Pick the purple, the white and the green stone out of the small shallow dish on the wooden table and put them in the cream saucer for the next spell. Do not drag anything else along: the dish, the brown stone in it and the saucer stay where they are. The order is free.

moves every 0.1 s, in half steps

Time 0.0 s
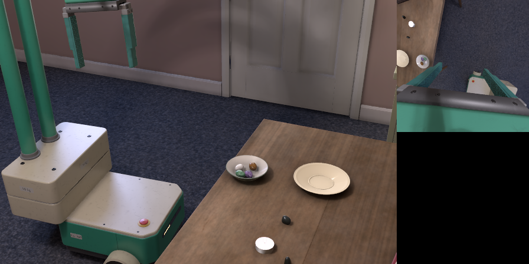C530 R445610521507599486405511530128e525537577

R500500500500500500460
R513504500500500500460
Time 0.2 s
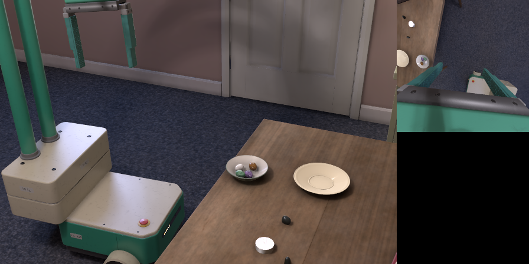C530 R445610521507599486405511530110e525537577

R529512498500502500460
R556522495497504503460
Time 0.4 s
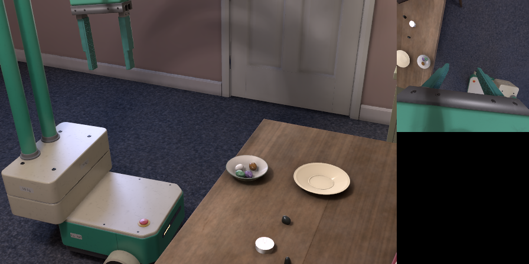C530 R449611520507599486406511531071e526538579

R578532493494508506460
R595538493491512510476
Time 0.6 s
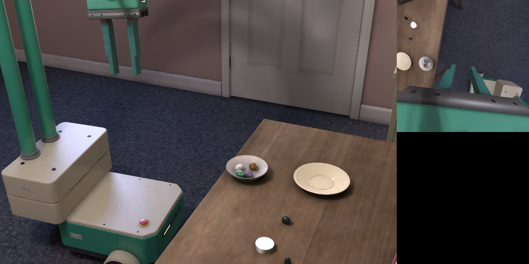C530 R458615520503599483406509534033e533542586

R600540494489514510500
R602540495488514508500
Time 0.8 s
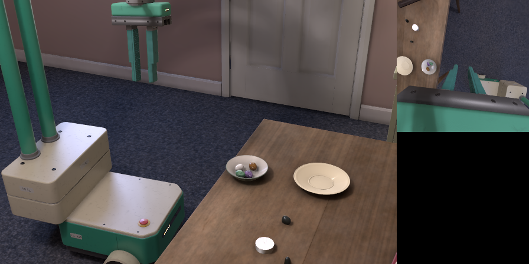C530 R469620519498598479408507539032e541547596

R601542498490516508500
R601542498491516510500
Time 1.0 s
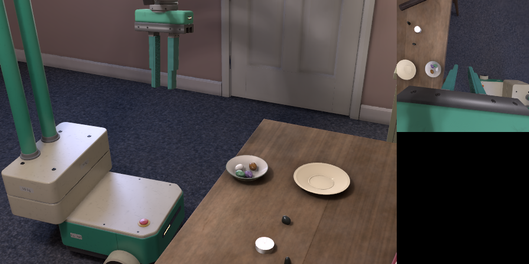C530 R480624519494597476411505544032e546553607

R601544498489514510500
R600544496488514508500
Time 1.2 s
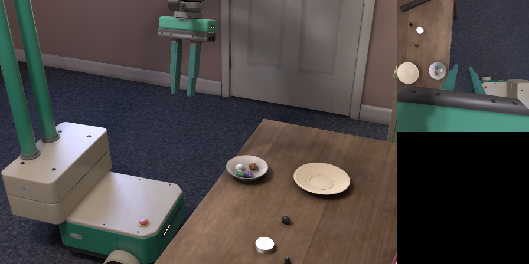C530 R491629519489595472413504549032e551559617

R599546497488514508500
R596550495489516510500
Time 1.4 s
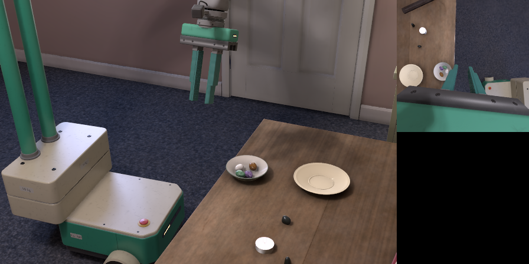C530 R501634518484594469416503553032e553565626

R593554494487516511500
R588558492487516511500
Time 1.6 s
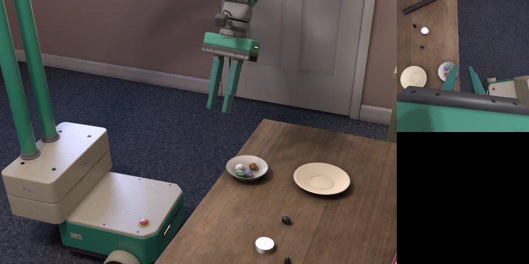C530 R511640518477591466419502558032e554572633

R584564491487518511500
R572570487487520511500
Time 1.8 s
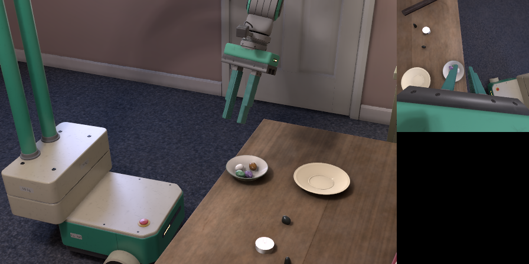C530 R520647517471589464423501564032e553580638

R557574482485520512500
R538570480486516509500
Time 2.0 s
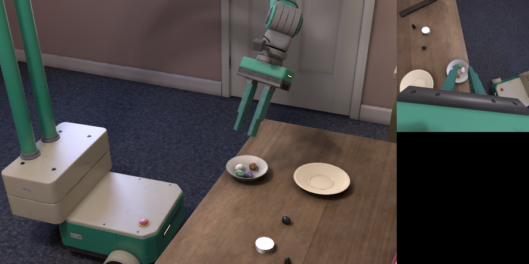C530 R525655515464585462428501569032e551588639

R517558481491510505500
R500542483496506501500
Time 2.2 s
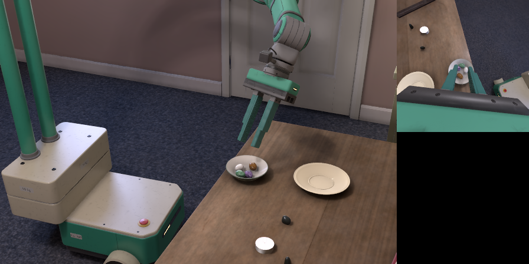C530 R526661513461583461430501572032e549593638

R495530487498502501500
R495520491
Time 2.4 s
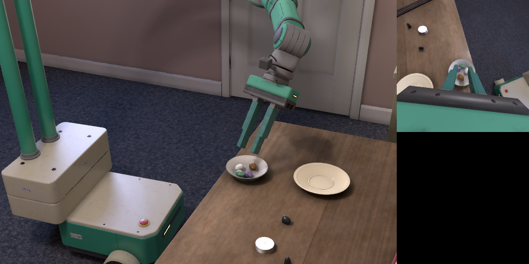C530 R526664511460583461431501572032e548596636

R496512495
R497506497
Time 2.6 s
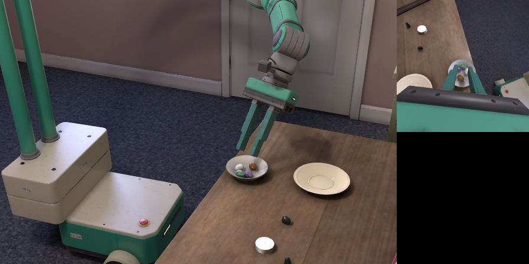C530 R525665511461583461431501572032e548596635

hold
hold
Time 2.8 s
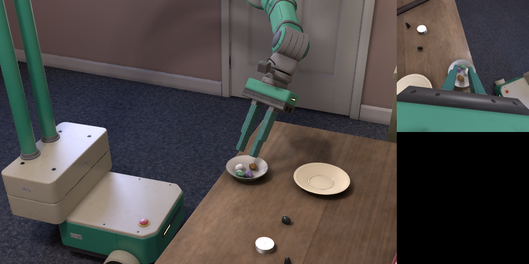C530 R525665511461583460431501572032e548596635

R499502498
R494514494
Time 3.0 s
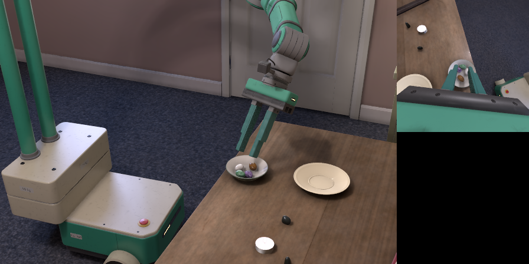C530 R525666510461583460431501572032e548597635

R487528488500502500500
R483536483
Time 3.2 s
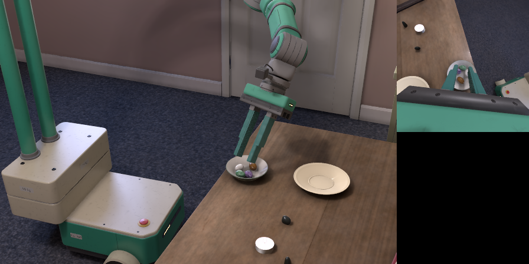C530 R524669509460583461431501573032e547598634

R482538481e485526482
R484530485
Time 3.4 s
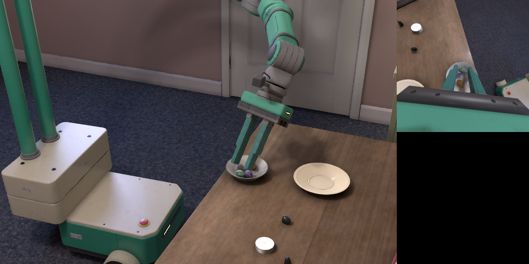C530 R521673507460583461431501573032e546601631

R490522491
R494514494
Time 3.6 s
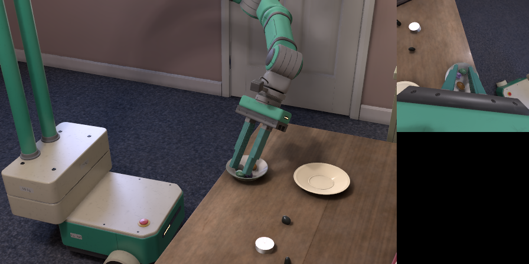C530 R521675506460583461431501573032e545602630

R494510496
hold
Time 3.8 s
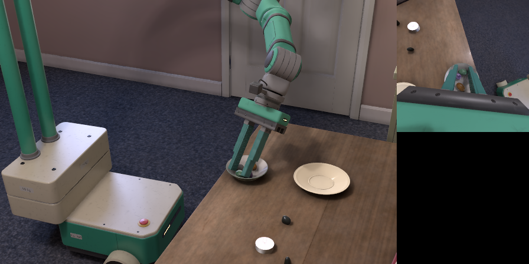C530 R520676506460583461431501573032e544603629

hold
R500500500500500500497
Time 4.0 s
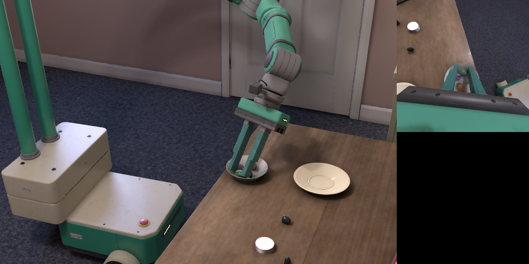C530 R520676506460583461431501573032e544603629

hold
R500500500500500500497
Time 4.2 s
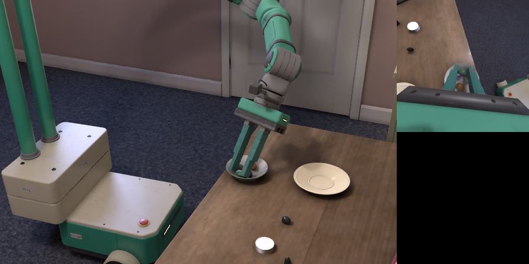C530 R520676506460583461431501573027e544603629

R500500500500500500497
R500500500500500500497
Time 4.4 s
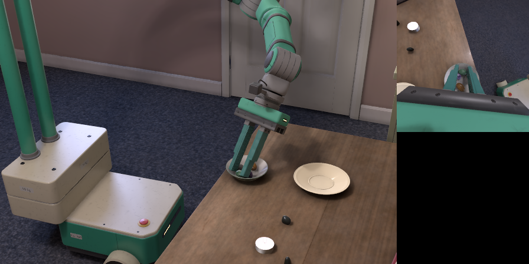C530 R520676506460583461431501573027e544603629

hold
R500500500500500500497
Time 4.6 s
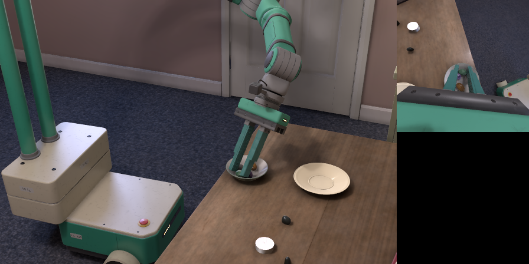C530 R520676506460583461431501573026e544603629

hold
hold
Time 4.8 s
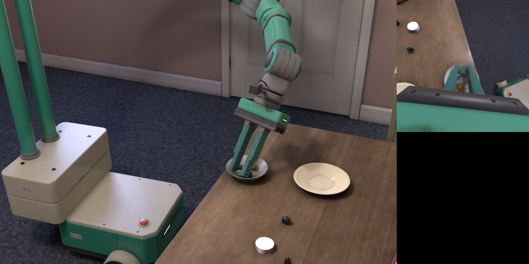C530 R520676506460583461431501573026e544603629

R503492503
R506480506
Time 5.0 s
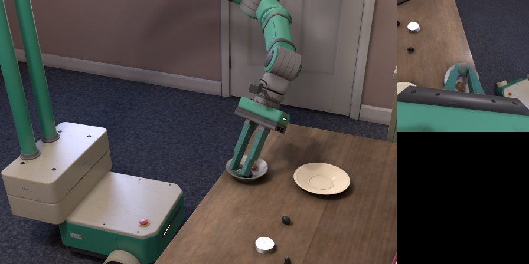C530 R521675506460583461431501573026e544603630

R516468509499494498500
R527462510501488497500
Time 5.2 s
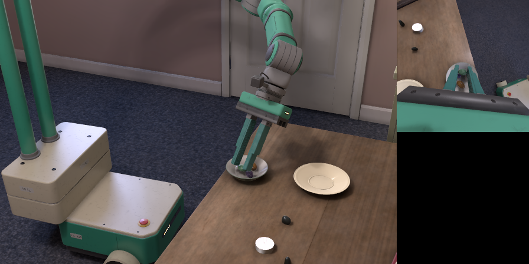C530 R522671507462583460429502571026e545601631

R547464507502478495500
R564472500504470494500
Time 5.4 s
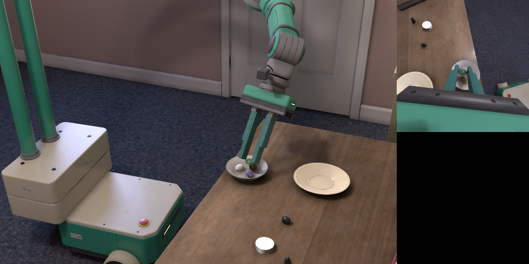C530 R528668508468585457423503564026e547598634

R579480495504468494500
R591488493504468492500
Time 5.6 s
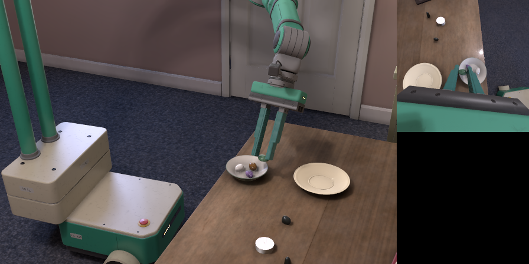C530 R537666507475586455416503554026e548595635

R598494490504466492500
R598500488502466493500
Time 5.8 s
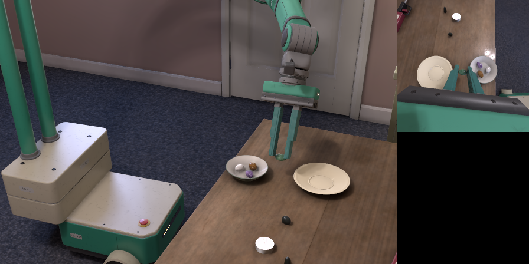C530 R548666506483587454410505543026e549592635

R595508487504468492500
R589512487504468492500
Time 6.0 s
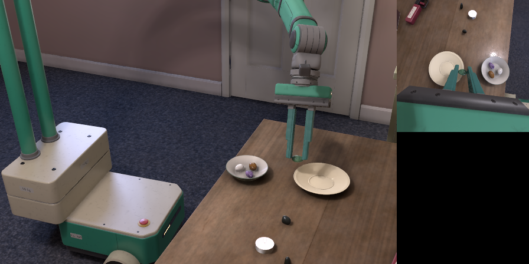C530 R558667505490588454406507532026e550591633

R573518484504468492500
R555524487504470492500
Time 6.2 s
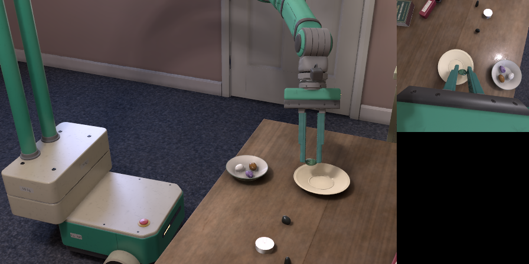C530 R565669503498589454403509521026e549590631

R535530490502478493500
R520530491501486496500
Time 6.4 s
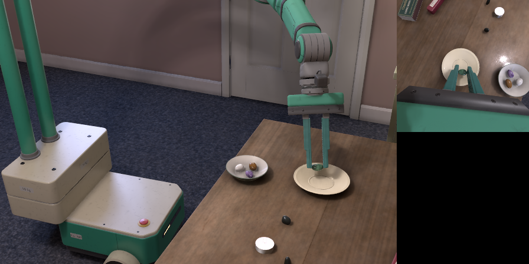C530 R568672502503589455402510514026e549590628

R510528492
R502522495
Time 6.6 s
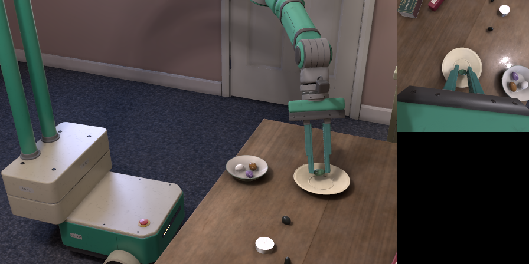C530 R569675501504589455401511513026e548592627

R501516496
R501510496
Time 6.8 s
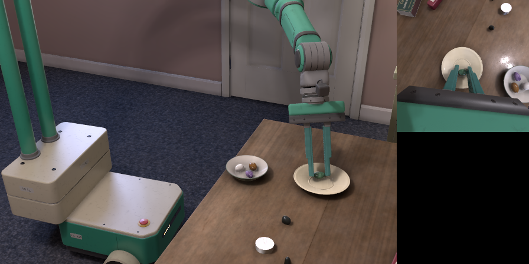C530 R569676501504589455401511513026e548592626

hold
hold
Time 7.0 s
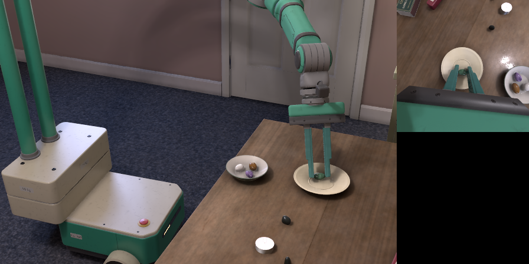C530 R569677501504589455401511513026e547593626

hold
R501500502500500500505
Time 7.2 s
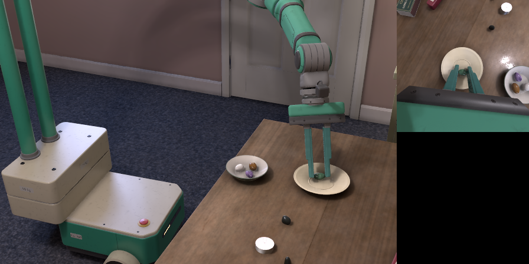C530 R569677501504589455401511513026e547593626

hold
hold
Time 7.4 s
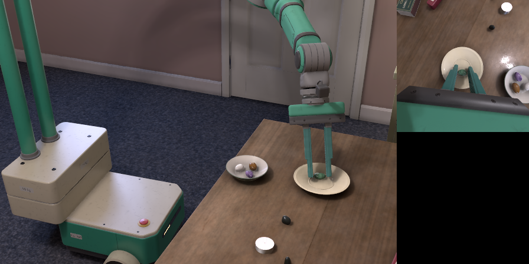C530 R569677501504589455401511513031e547593626

hold
R498494501
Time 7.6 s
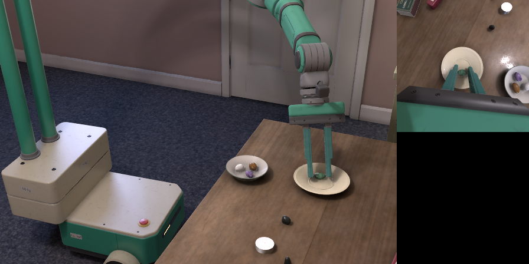C530 R569677501504589455401511513031e547593626

R497484503
R492470507500496500500
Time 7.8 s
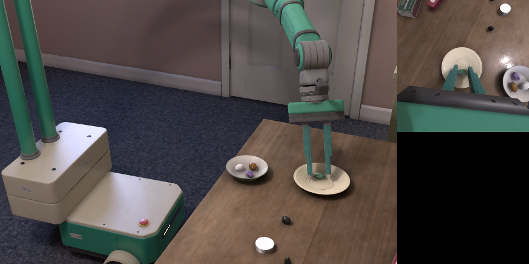C530 R569675502504589455401511512031e548592627

R481458513503490501500
R459456517506484504492e511480517
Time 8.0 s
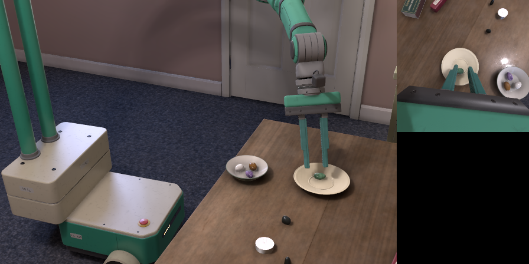C530 R566670503506590456401510508031e549589628

R429464521507478508500
R406476521507474508500
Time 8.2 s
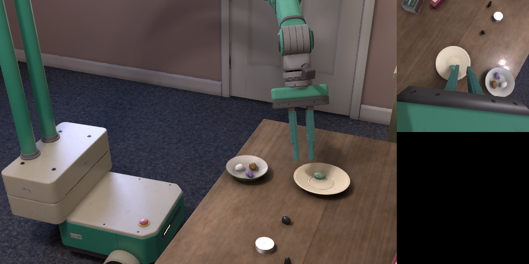C530 R557666505507591459400507499023e550588630

R397488520509474507500
R395498516509476507500
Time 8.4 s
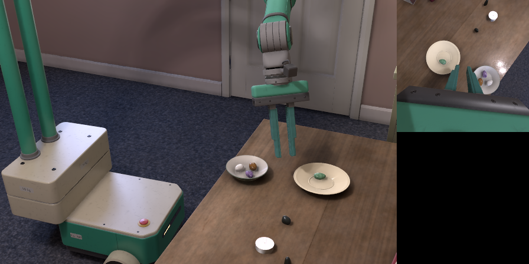C530 R546665507508592462401505490023e550587630

R398504513507476508500
R414510510507478508500
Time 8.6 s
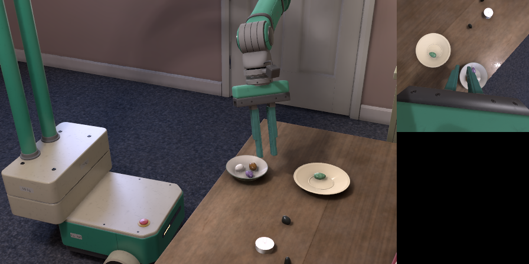C530 R535666509509593465402503481023e549588628

R437512508506482506500
R459512504506488504500
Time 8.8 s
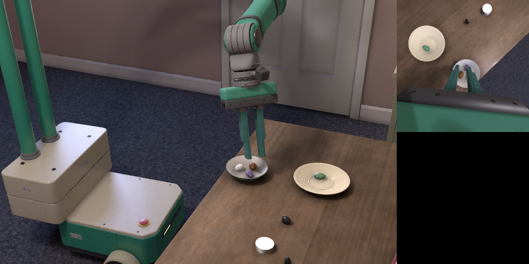C530 R530667509510594467403501475023e548590626

R475514501503492503500
R486514497501494502500
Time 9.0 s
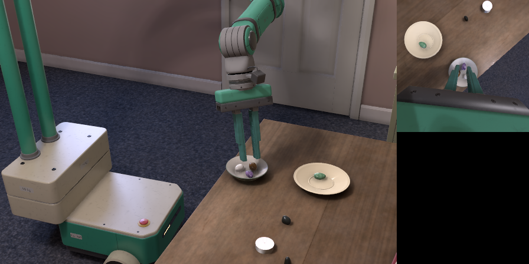C530 R527669509510594469404501472023e548591624

R492512496
R497508499
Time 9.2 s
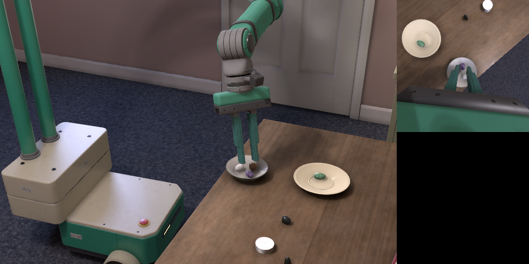C530 R527670509510594469404501472023e547592623

hold
hold
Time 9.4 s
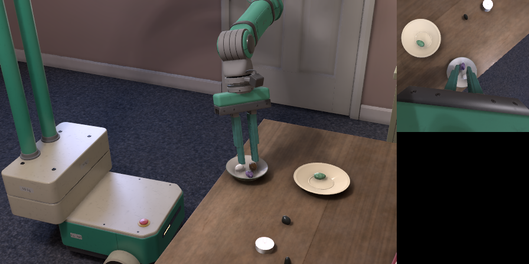C530 R527670509510594469404500472023e547592624

hold
R501510496
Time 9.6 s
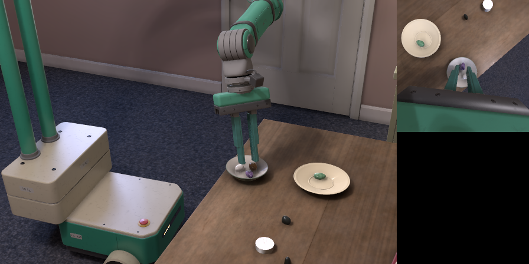C530 R527670509510594468404500472023e547592624

R503520490
R503524490
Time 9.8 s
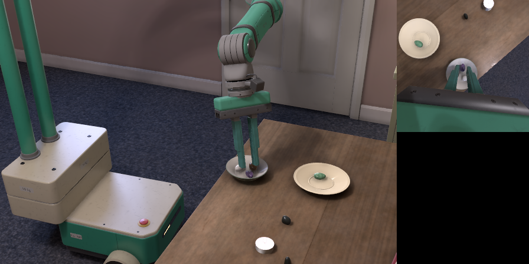C530 R527673507510594469404500472023e546593623

R502522493
R502520493
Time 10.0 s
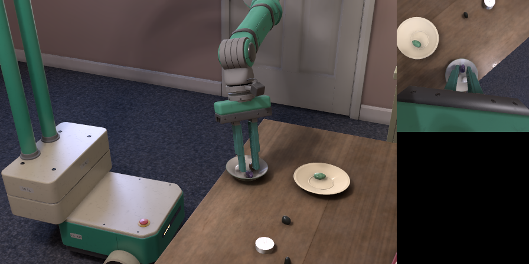C530 R527675507510594469404500472023e546594622

R502516495
R501510497
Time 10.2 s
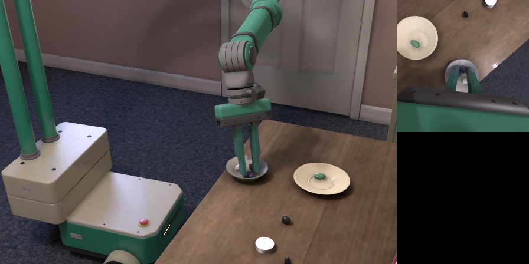C530 R527677506510594469404500472023e545595621

R501506497
R501504497
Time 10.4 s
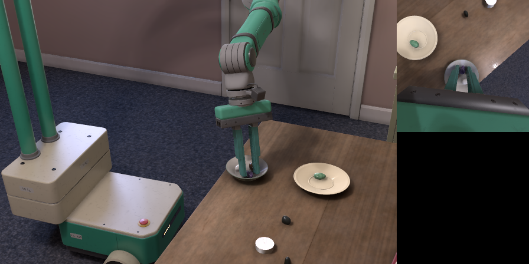C530 R528677506510594469404500472023e545596621

hold
hold
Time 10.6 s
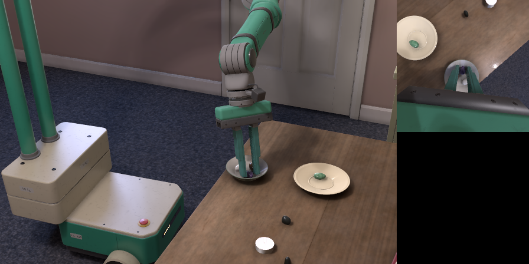C530 R528678506510594469404500472023e545596621

R500500500500500500497
hold
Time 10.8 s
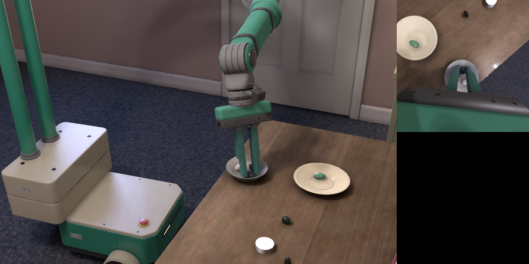C530 R528678506510594469404500472020e545596621

R500500500500500500497
hold
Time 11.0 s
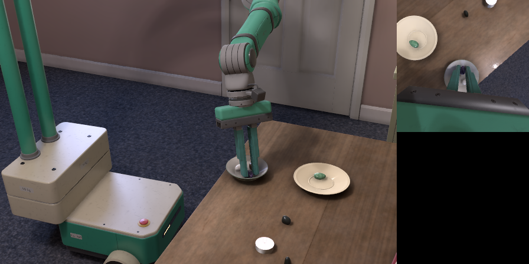C530 R528678506510594469404500472017e545596621

R500498500500500500497
hold
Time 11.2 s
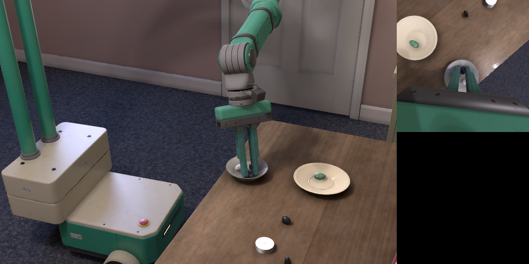C530 R528678506510594469404500472016e545596621

R500500500500500500497
hold
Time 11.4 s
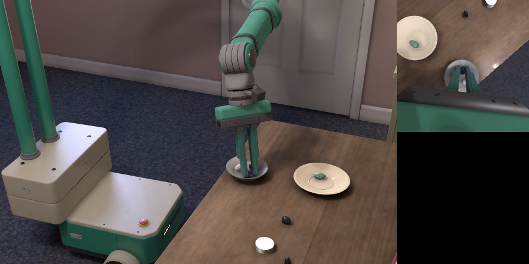C530 R528678506510594469404500472016e545596621

hold
hold
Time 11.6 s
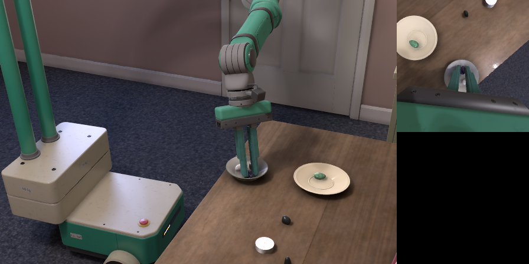C530 R528678506510594469404500472016e545596621

R499490503500500500497
R499478504
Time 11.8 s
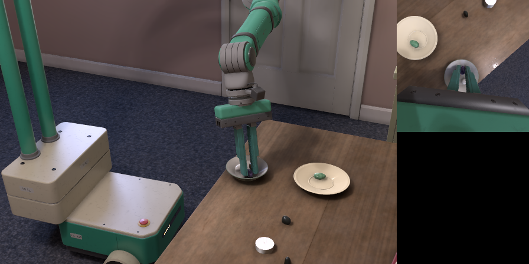C530 R527676506510594469404500472016e545595621

R506464506500498500500
R518456504500496500500
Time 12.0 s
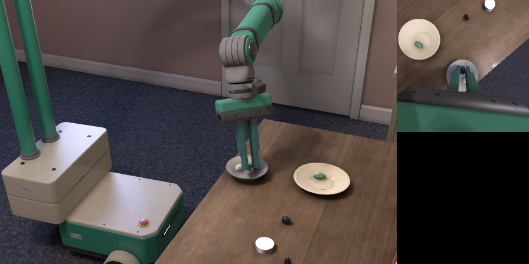C530 R528672507510594468404501471016e546594622

R547458494500492500500
R577468483501490497500
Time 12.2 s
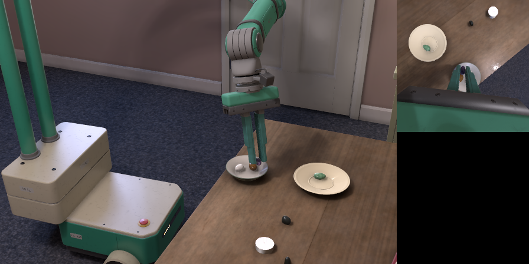C530 R535668506511594469405501468016e547591622

R593482475501490497500
R599492473500490500500
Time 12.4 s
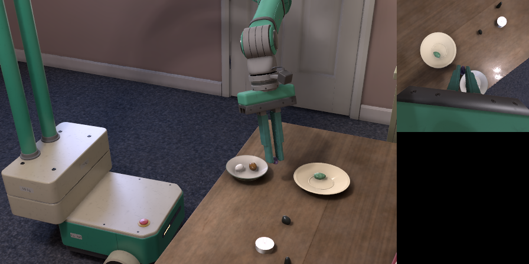C530 R545667503513595470407502464016e547588621

R601502472499490498500
R595510470499490498500
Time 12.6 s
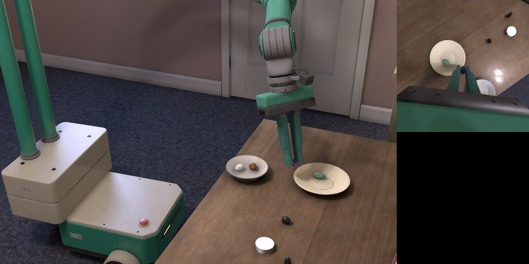C530 R556667500514594470408502461016e547587618

R584522472499490498500
R568530476499490496500
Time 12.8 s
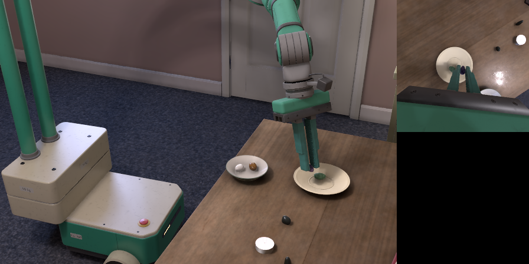C530 R564670497515594471409502458016e545588614

R545534482499492496500
R524532489
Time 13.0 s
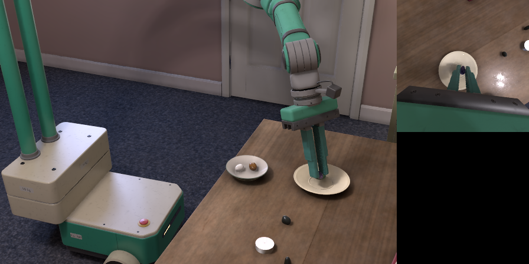C530 R568673496517594471411502455016e544589611

R511528494
R502522495
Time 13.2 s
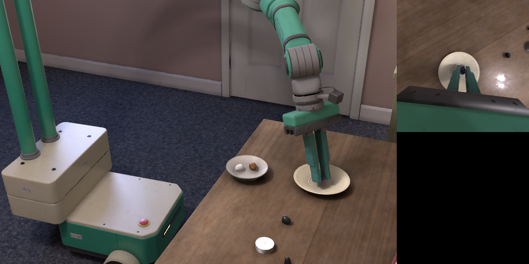C530 R569676495517594471411503455016e543590610

R499514498
R500508500
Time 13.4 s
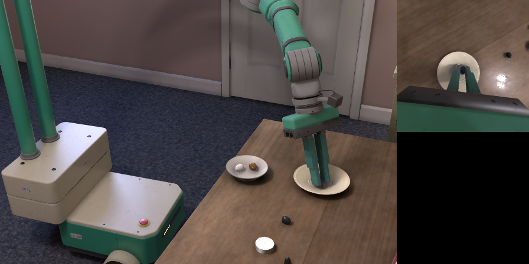C530 R569677495517594471411503455016e542591610

R502504499
hold
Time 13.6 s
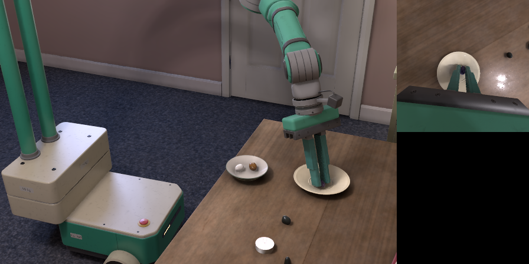C530 R569678495517594471411503455016e542592609

R500500500
hold
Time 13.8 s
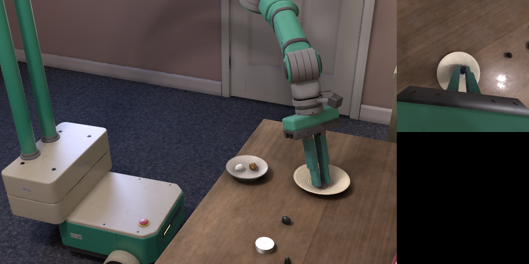C530 R569678495517594471411503455016e542592609

R500500500500500500505
hold
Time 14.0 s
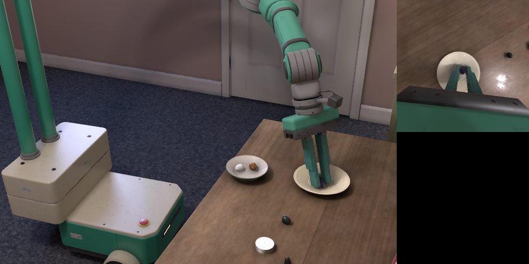C530 R569678495517594471411503455021e542592609

hold
hold
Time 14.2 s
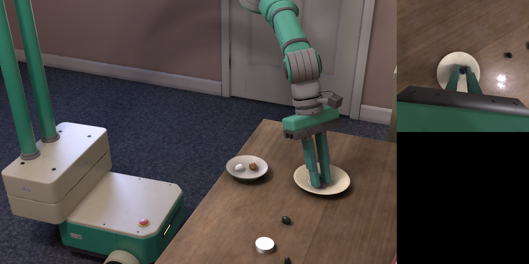C530 R569678495517594471411503455021e542592609

R501498502
R499490503
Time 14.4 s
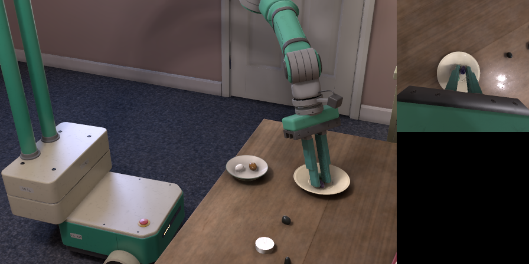C530 R569677495517594471411503455021e542592609

R497480503
R491468505500494500500
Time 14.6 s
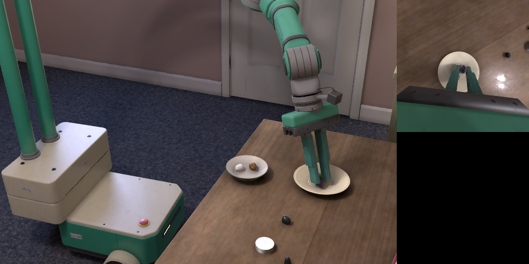C530 R569675496518594471411503455021e543591610

R481460511498488501511
R462462518498480501500
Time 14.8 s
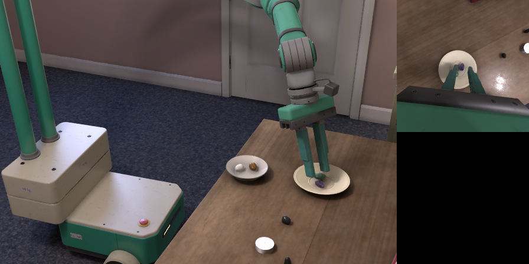C530 R566670497519594471414502450032e544589612

R443468525498472501500
R428476530497468499500
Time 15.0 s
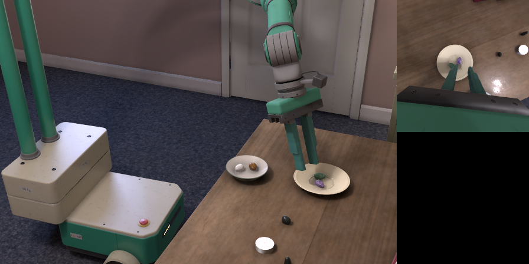C530 R559667500523594473420502440032e545588615

R419484533497468499500
R413492535496470501500
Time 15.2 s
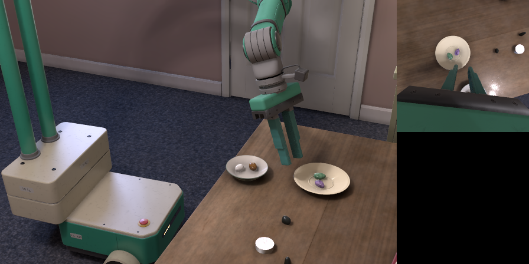C530 R550666503526593474427501431032e546588617

R410496534498472501500
R410498534498472501500e490528495
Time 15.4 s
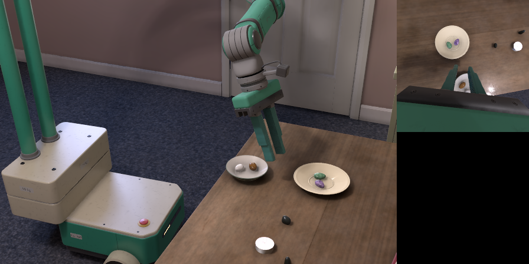C530 R540665507529593476435500424032e546590618

R410502532498470501500
R422506530498470501500
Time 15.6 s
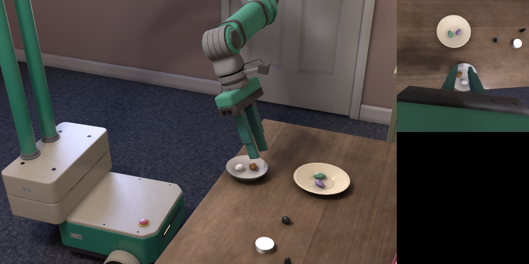C530 R531665511531592478444499417032e544594617

R434508524498474501500
R453508517498480501500
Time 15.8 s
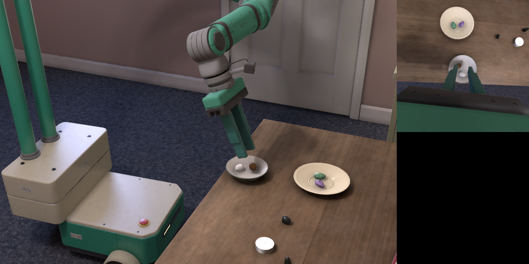C530 R525666513533592480451498413032e543597615

R466510512500484500500
R477512508500490500500
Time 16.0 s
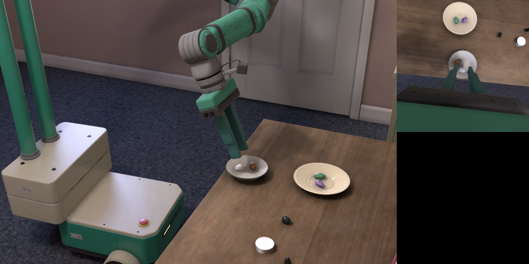C530 R521667514534592481456498410032e541599614

R487512505500494500500
R494510502
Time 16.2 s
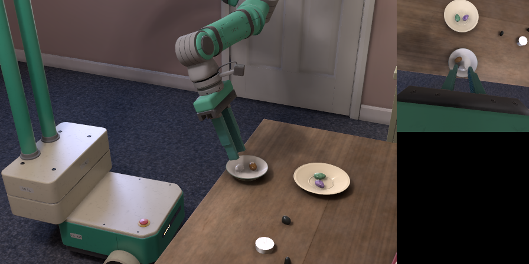C530 R520669514535592482458498409032e541600613

R498510501501498502500
hold
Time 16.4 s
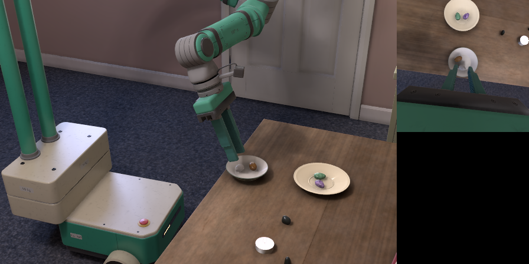C530 R520670514534592482458498409032e540601613

hold
hold
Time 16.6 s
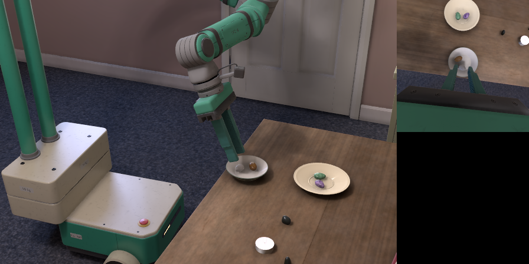C530 R520670514534592482458498409032e540601613

R505510496
R509520495502498499500
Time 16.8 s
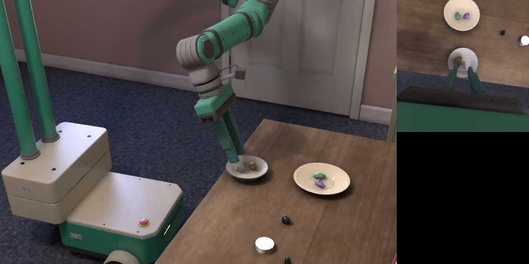C530 R521671514534592482459498409032e540601613

R509524497
R508522497
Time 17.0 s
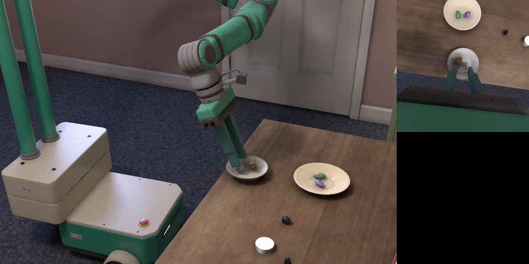C530 R522674514534592483459499409032e539602613

R508518497
R505514496
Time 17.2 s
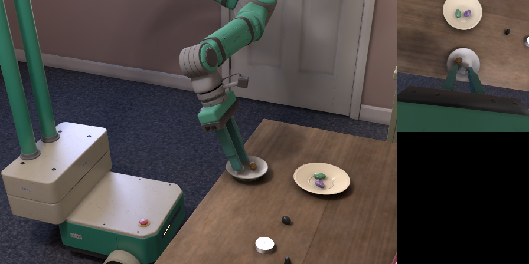C530 R523675513534592483459499409032e539603613

R503510497
R503508497
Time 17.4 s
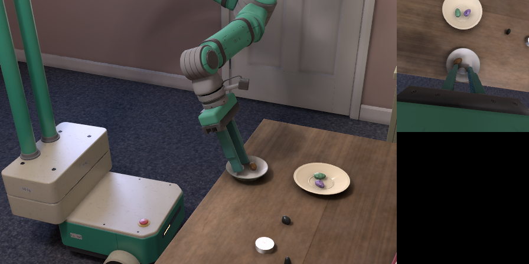C530 R523677513534592483459499409032e539603613

hold
hold
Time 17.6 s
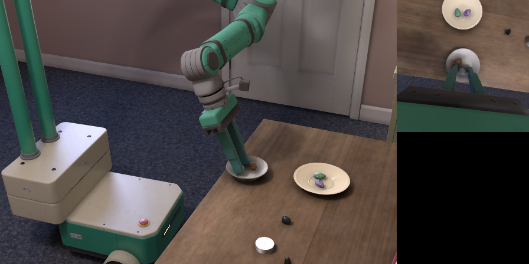C530 R523677513534592483459499409032e539603613

R500500500500500500497
hold
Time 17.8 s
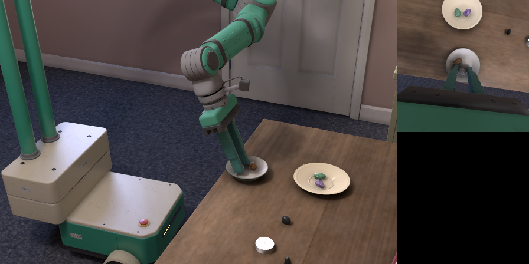C530 R523677513534592483459499409029e539604613

R500500500500500500497
hold
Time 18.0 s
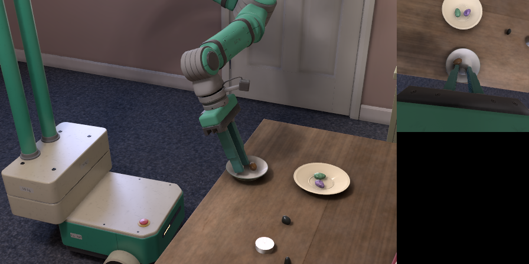C530 R523677513534592483459499409026e539604613

R500500500500500500497
hold
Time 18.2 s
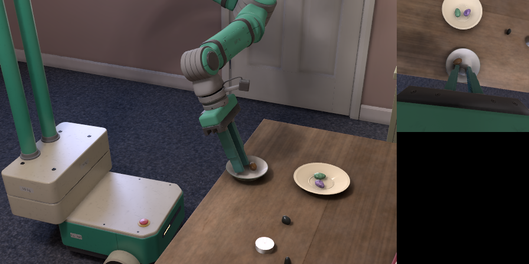C530 R523677513534592483459499409024e539604613

R500500500500500500497
hold
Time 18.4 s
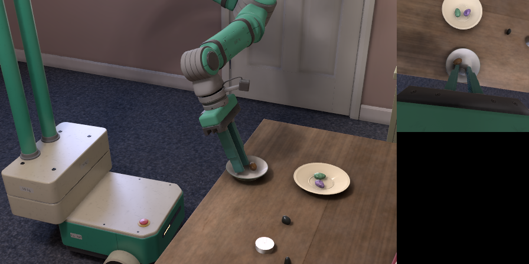C530 R523677513535592483459499409024e539604613

R500500500500500500497
hold
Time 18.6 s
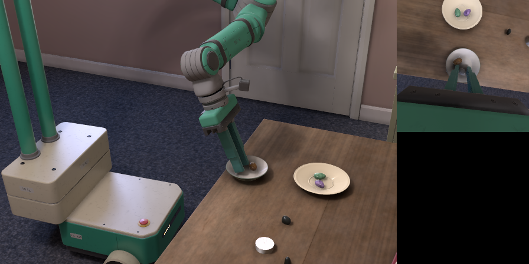C530 R523677513535592483459499409023e539604613

hold
R497490503
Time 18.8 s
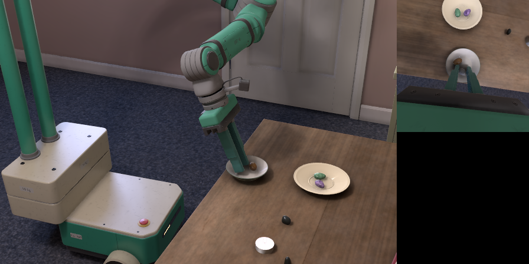C530 R523677513535592483459499409023e539604613

R497480503
R504464501
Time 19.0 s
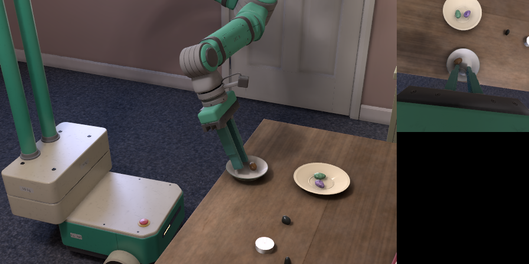C530 R523674513535592483459499409023e539603613

R516456496
R547460488499500503500
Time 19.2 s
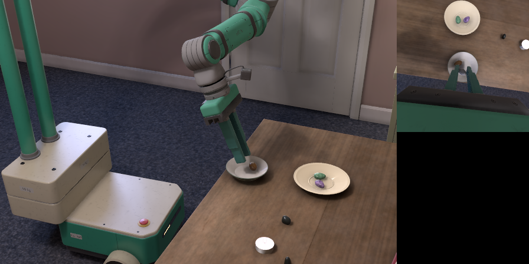C530 R525669513534592483459498409023e540600613

R579470478
R596480472499498503500
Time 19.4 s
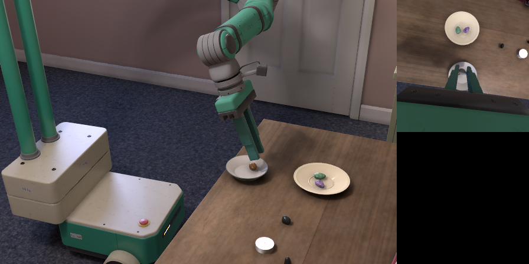C530 R535666510533593483459498409023e542597614

R597490469
R597498469496500501500
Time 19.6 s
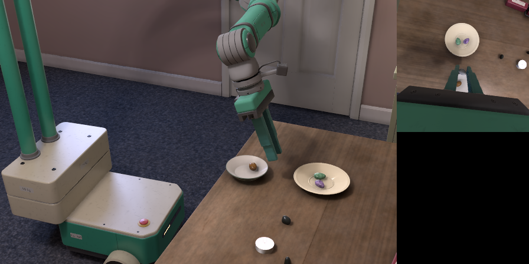C530 R545666507533593483460497408023e543595614

R600502471
R600506471496500501500
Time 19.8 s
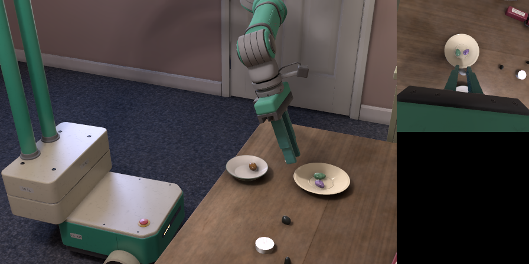C530 R556666504532593482460496409023e543594613

R597512469
R588520473498498501500
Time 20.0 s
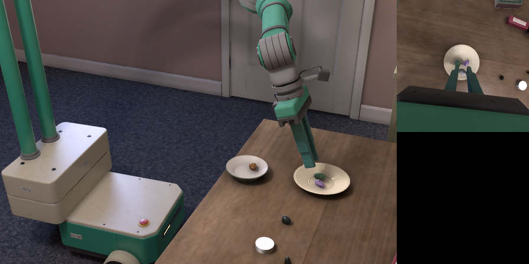C530 R567668501531593481460495408023e542593611

R574526476
R549530482498500501500
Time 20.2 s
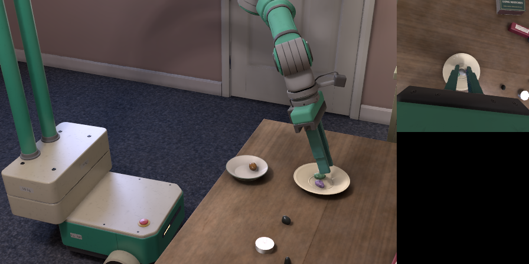C530 R574671498531593481461495408023e541593608

R528532490
R513528495497500499500
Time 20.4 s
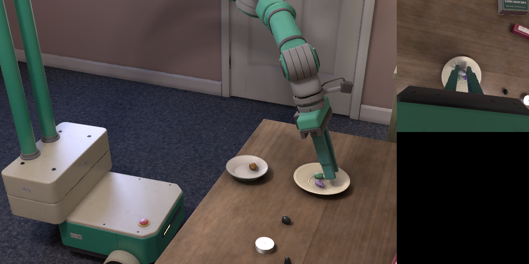C530 R576674497530593481461494408023e540594606

R505522496
R501514497
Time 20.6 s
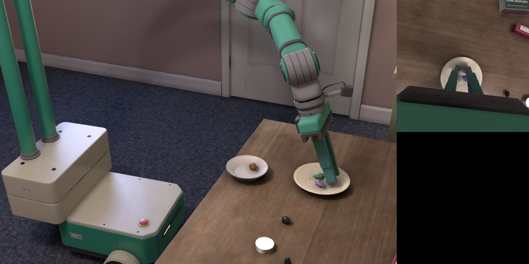C530 R577676497531593480461494408023e539595606

R501510497
R500506500
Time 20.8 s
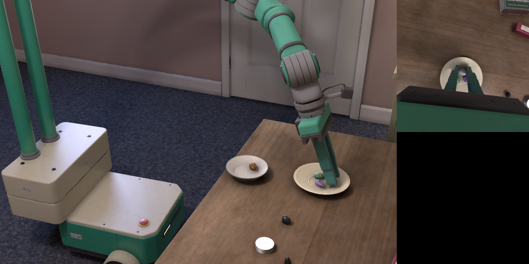C530 R577677497531593480461494408023e539595605

hold
R500500500
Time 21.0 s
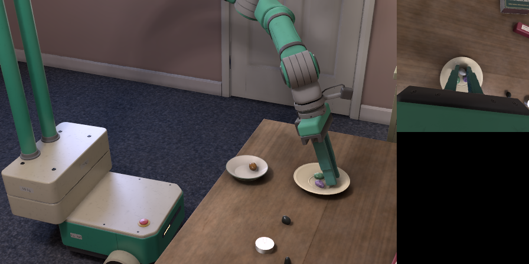C530 R577677497531593480461494408023e539596605

hold
R500500500500500500506
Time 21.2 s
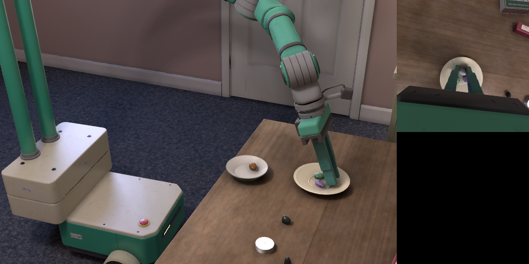C530 R577677497531593480461494408023e539595605

hold
hold
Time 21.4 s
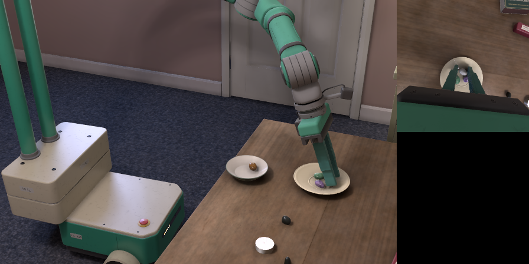C530 R577677497531593480461494408029e539595605

hold
R500498500
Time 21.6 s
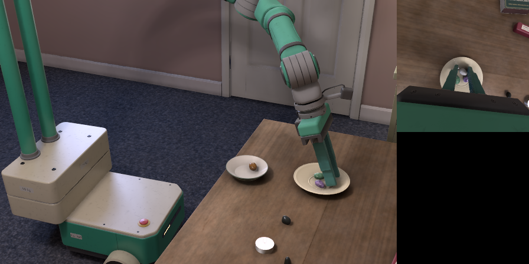C530 R577677497531593480461494408029e539596605

R498490501
R496480501
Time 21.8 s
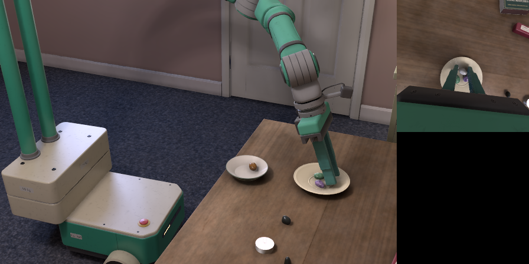C530 R576676497531593480461494408029e539595606

R493466505
R491452510500500500540
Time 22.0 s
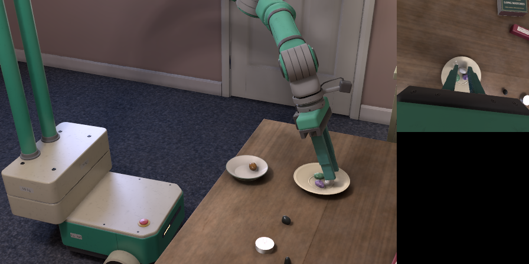C530 R575672498531593480461494408029e540594607

R486432520
R479418529
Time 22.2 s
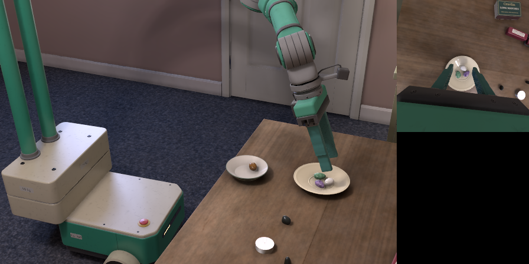C530 R573664500531593480461493408070e542591610

R474416533
R472424534
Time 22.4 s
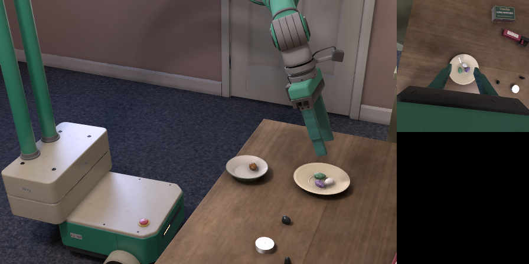C530 R571655504532593480460493408069e545587614

R477444530
R485464522
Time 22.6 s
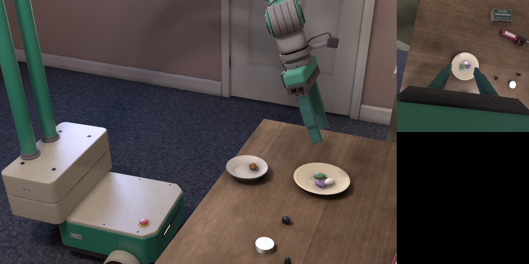C530 R568650507531593480460493408069e547585617

R493484509
R499494503
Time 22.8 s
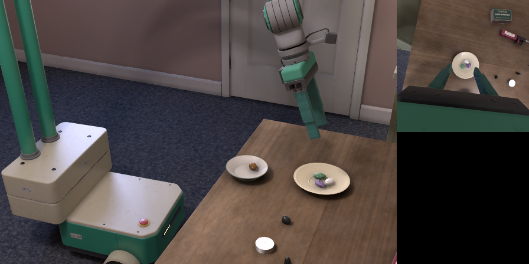C530 R568648507531593480460493408069e548584619

hold
hold
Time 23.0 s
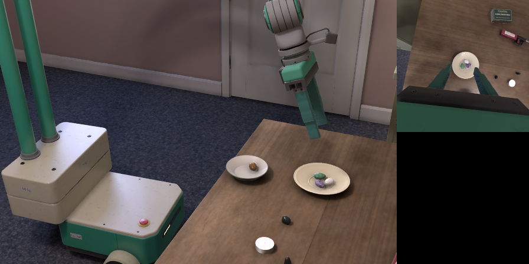C530 R568648507531593480461494408069e548584618

R500500500
hold
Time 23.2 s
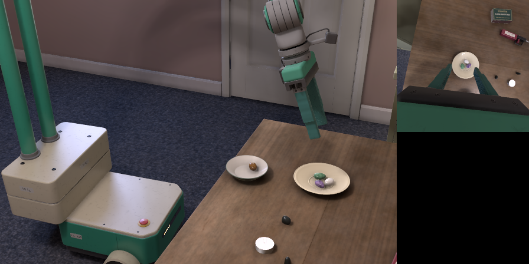C530 R568648507531593480461494408069e548584618

hold
hold
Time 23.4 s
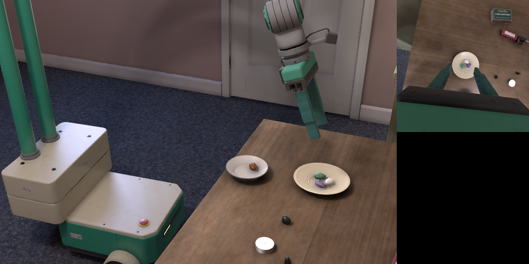C530 R568648507531593480461494408069e548584618

hold
hold
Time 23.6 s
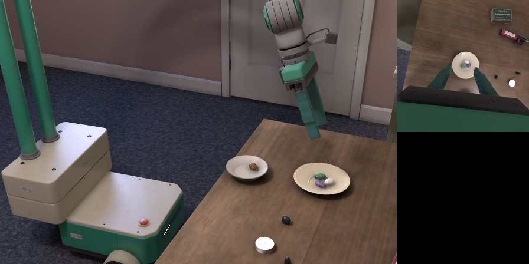C530 R568648507531593480461494408069e548584618

hold
hold
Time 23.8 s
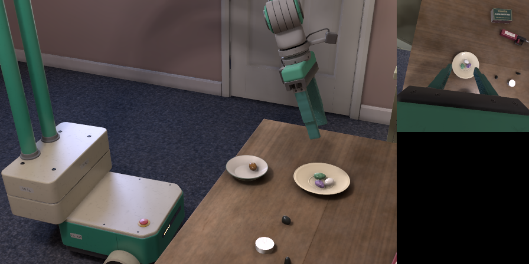C530 R568648507531593480461494408069e548584618

hold
hold
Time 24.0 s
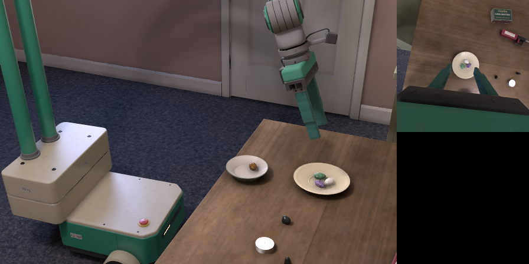C530 R568648507531593480461494408069e548584618

hold
hold
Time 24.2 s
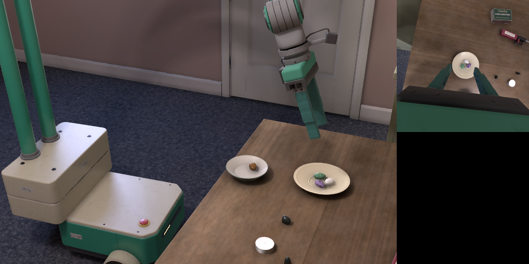C530 R568648507531593480461494408069e548584618

done
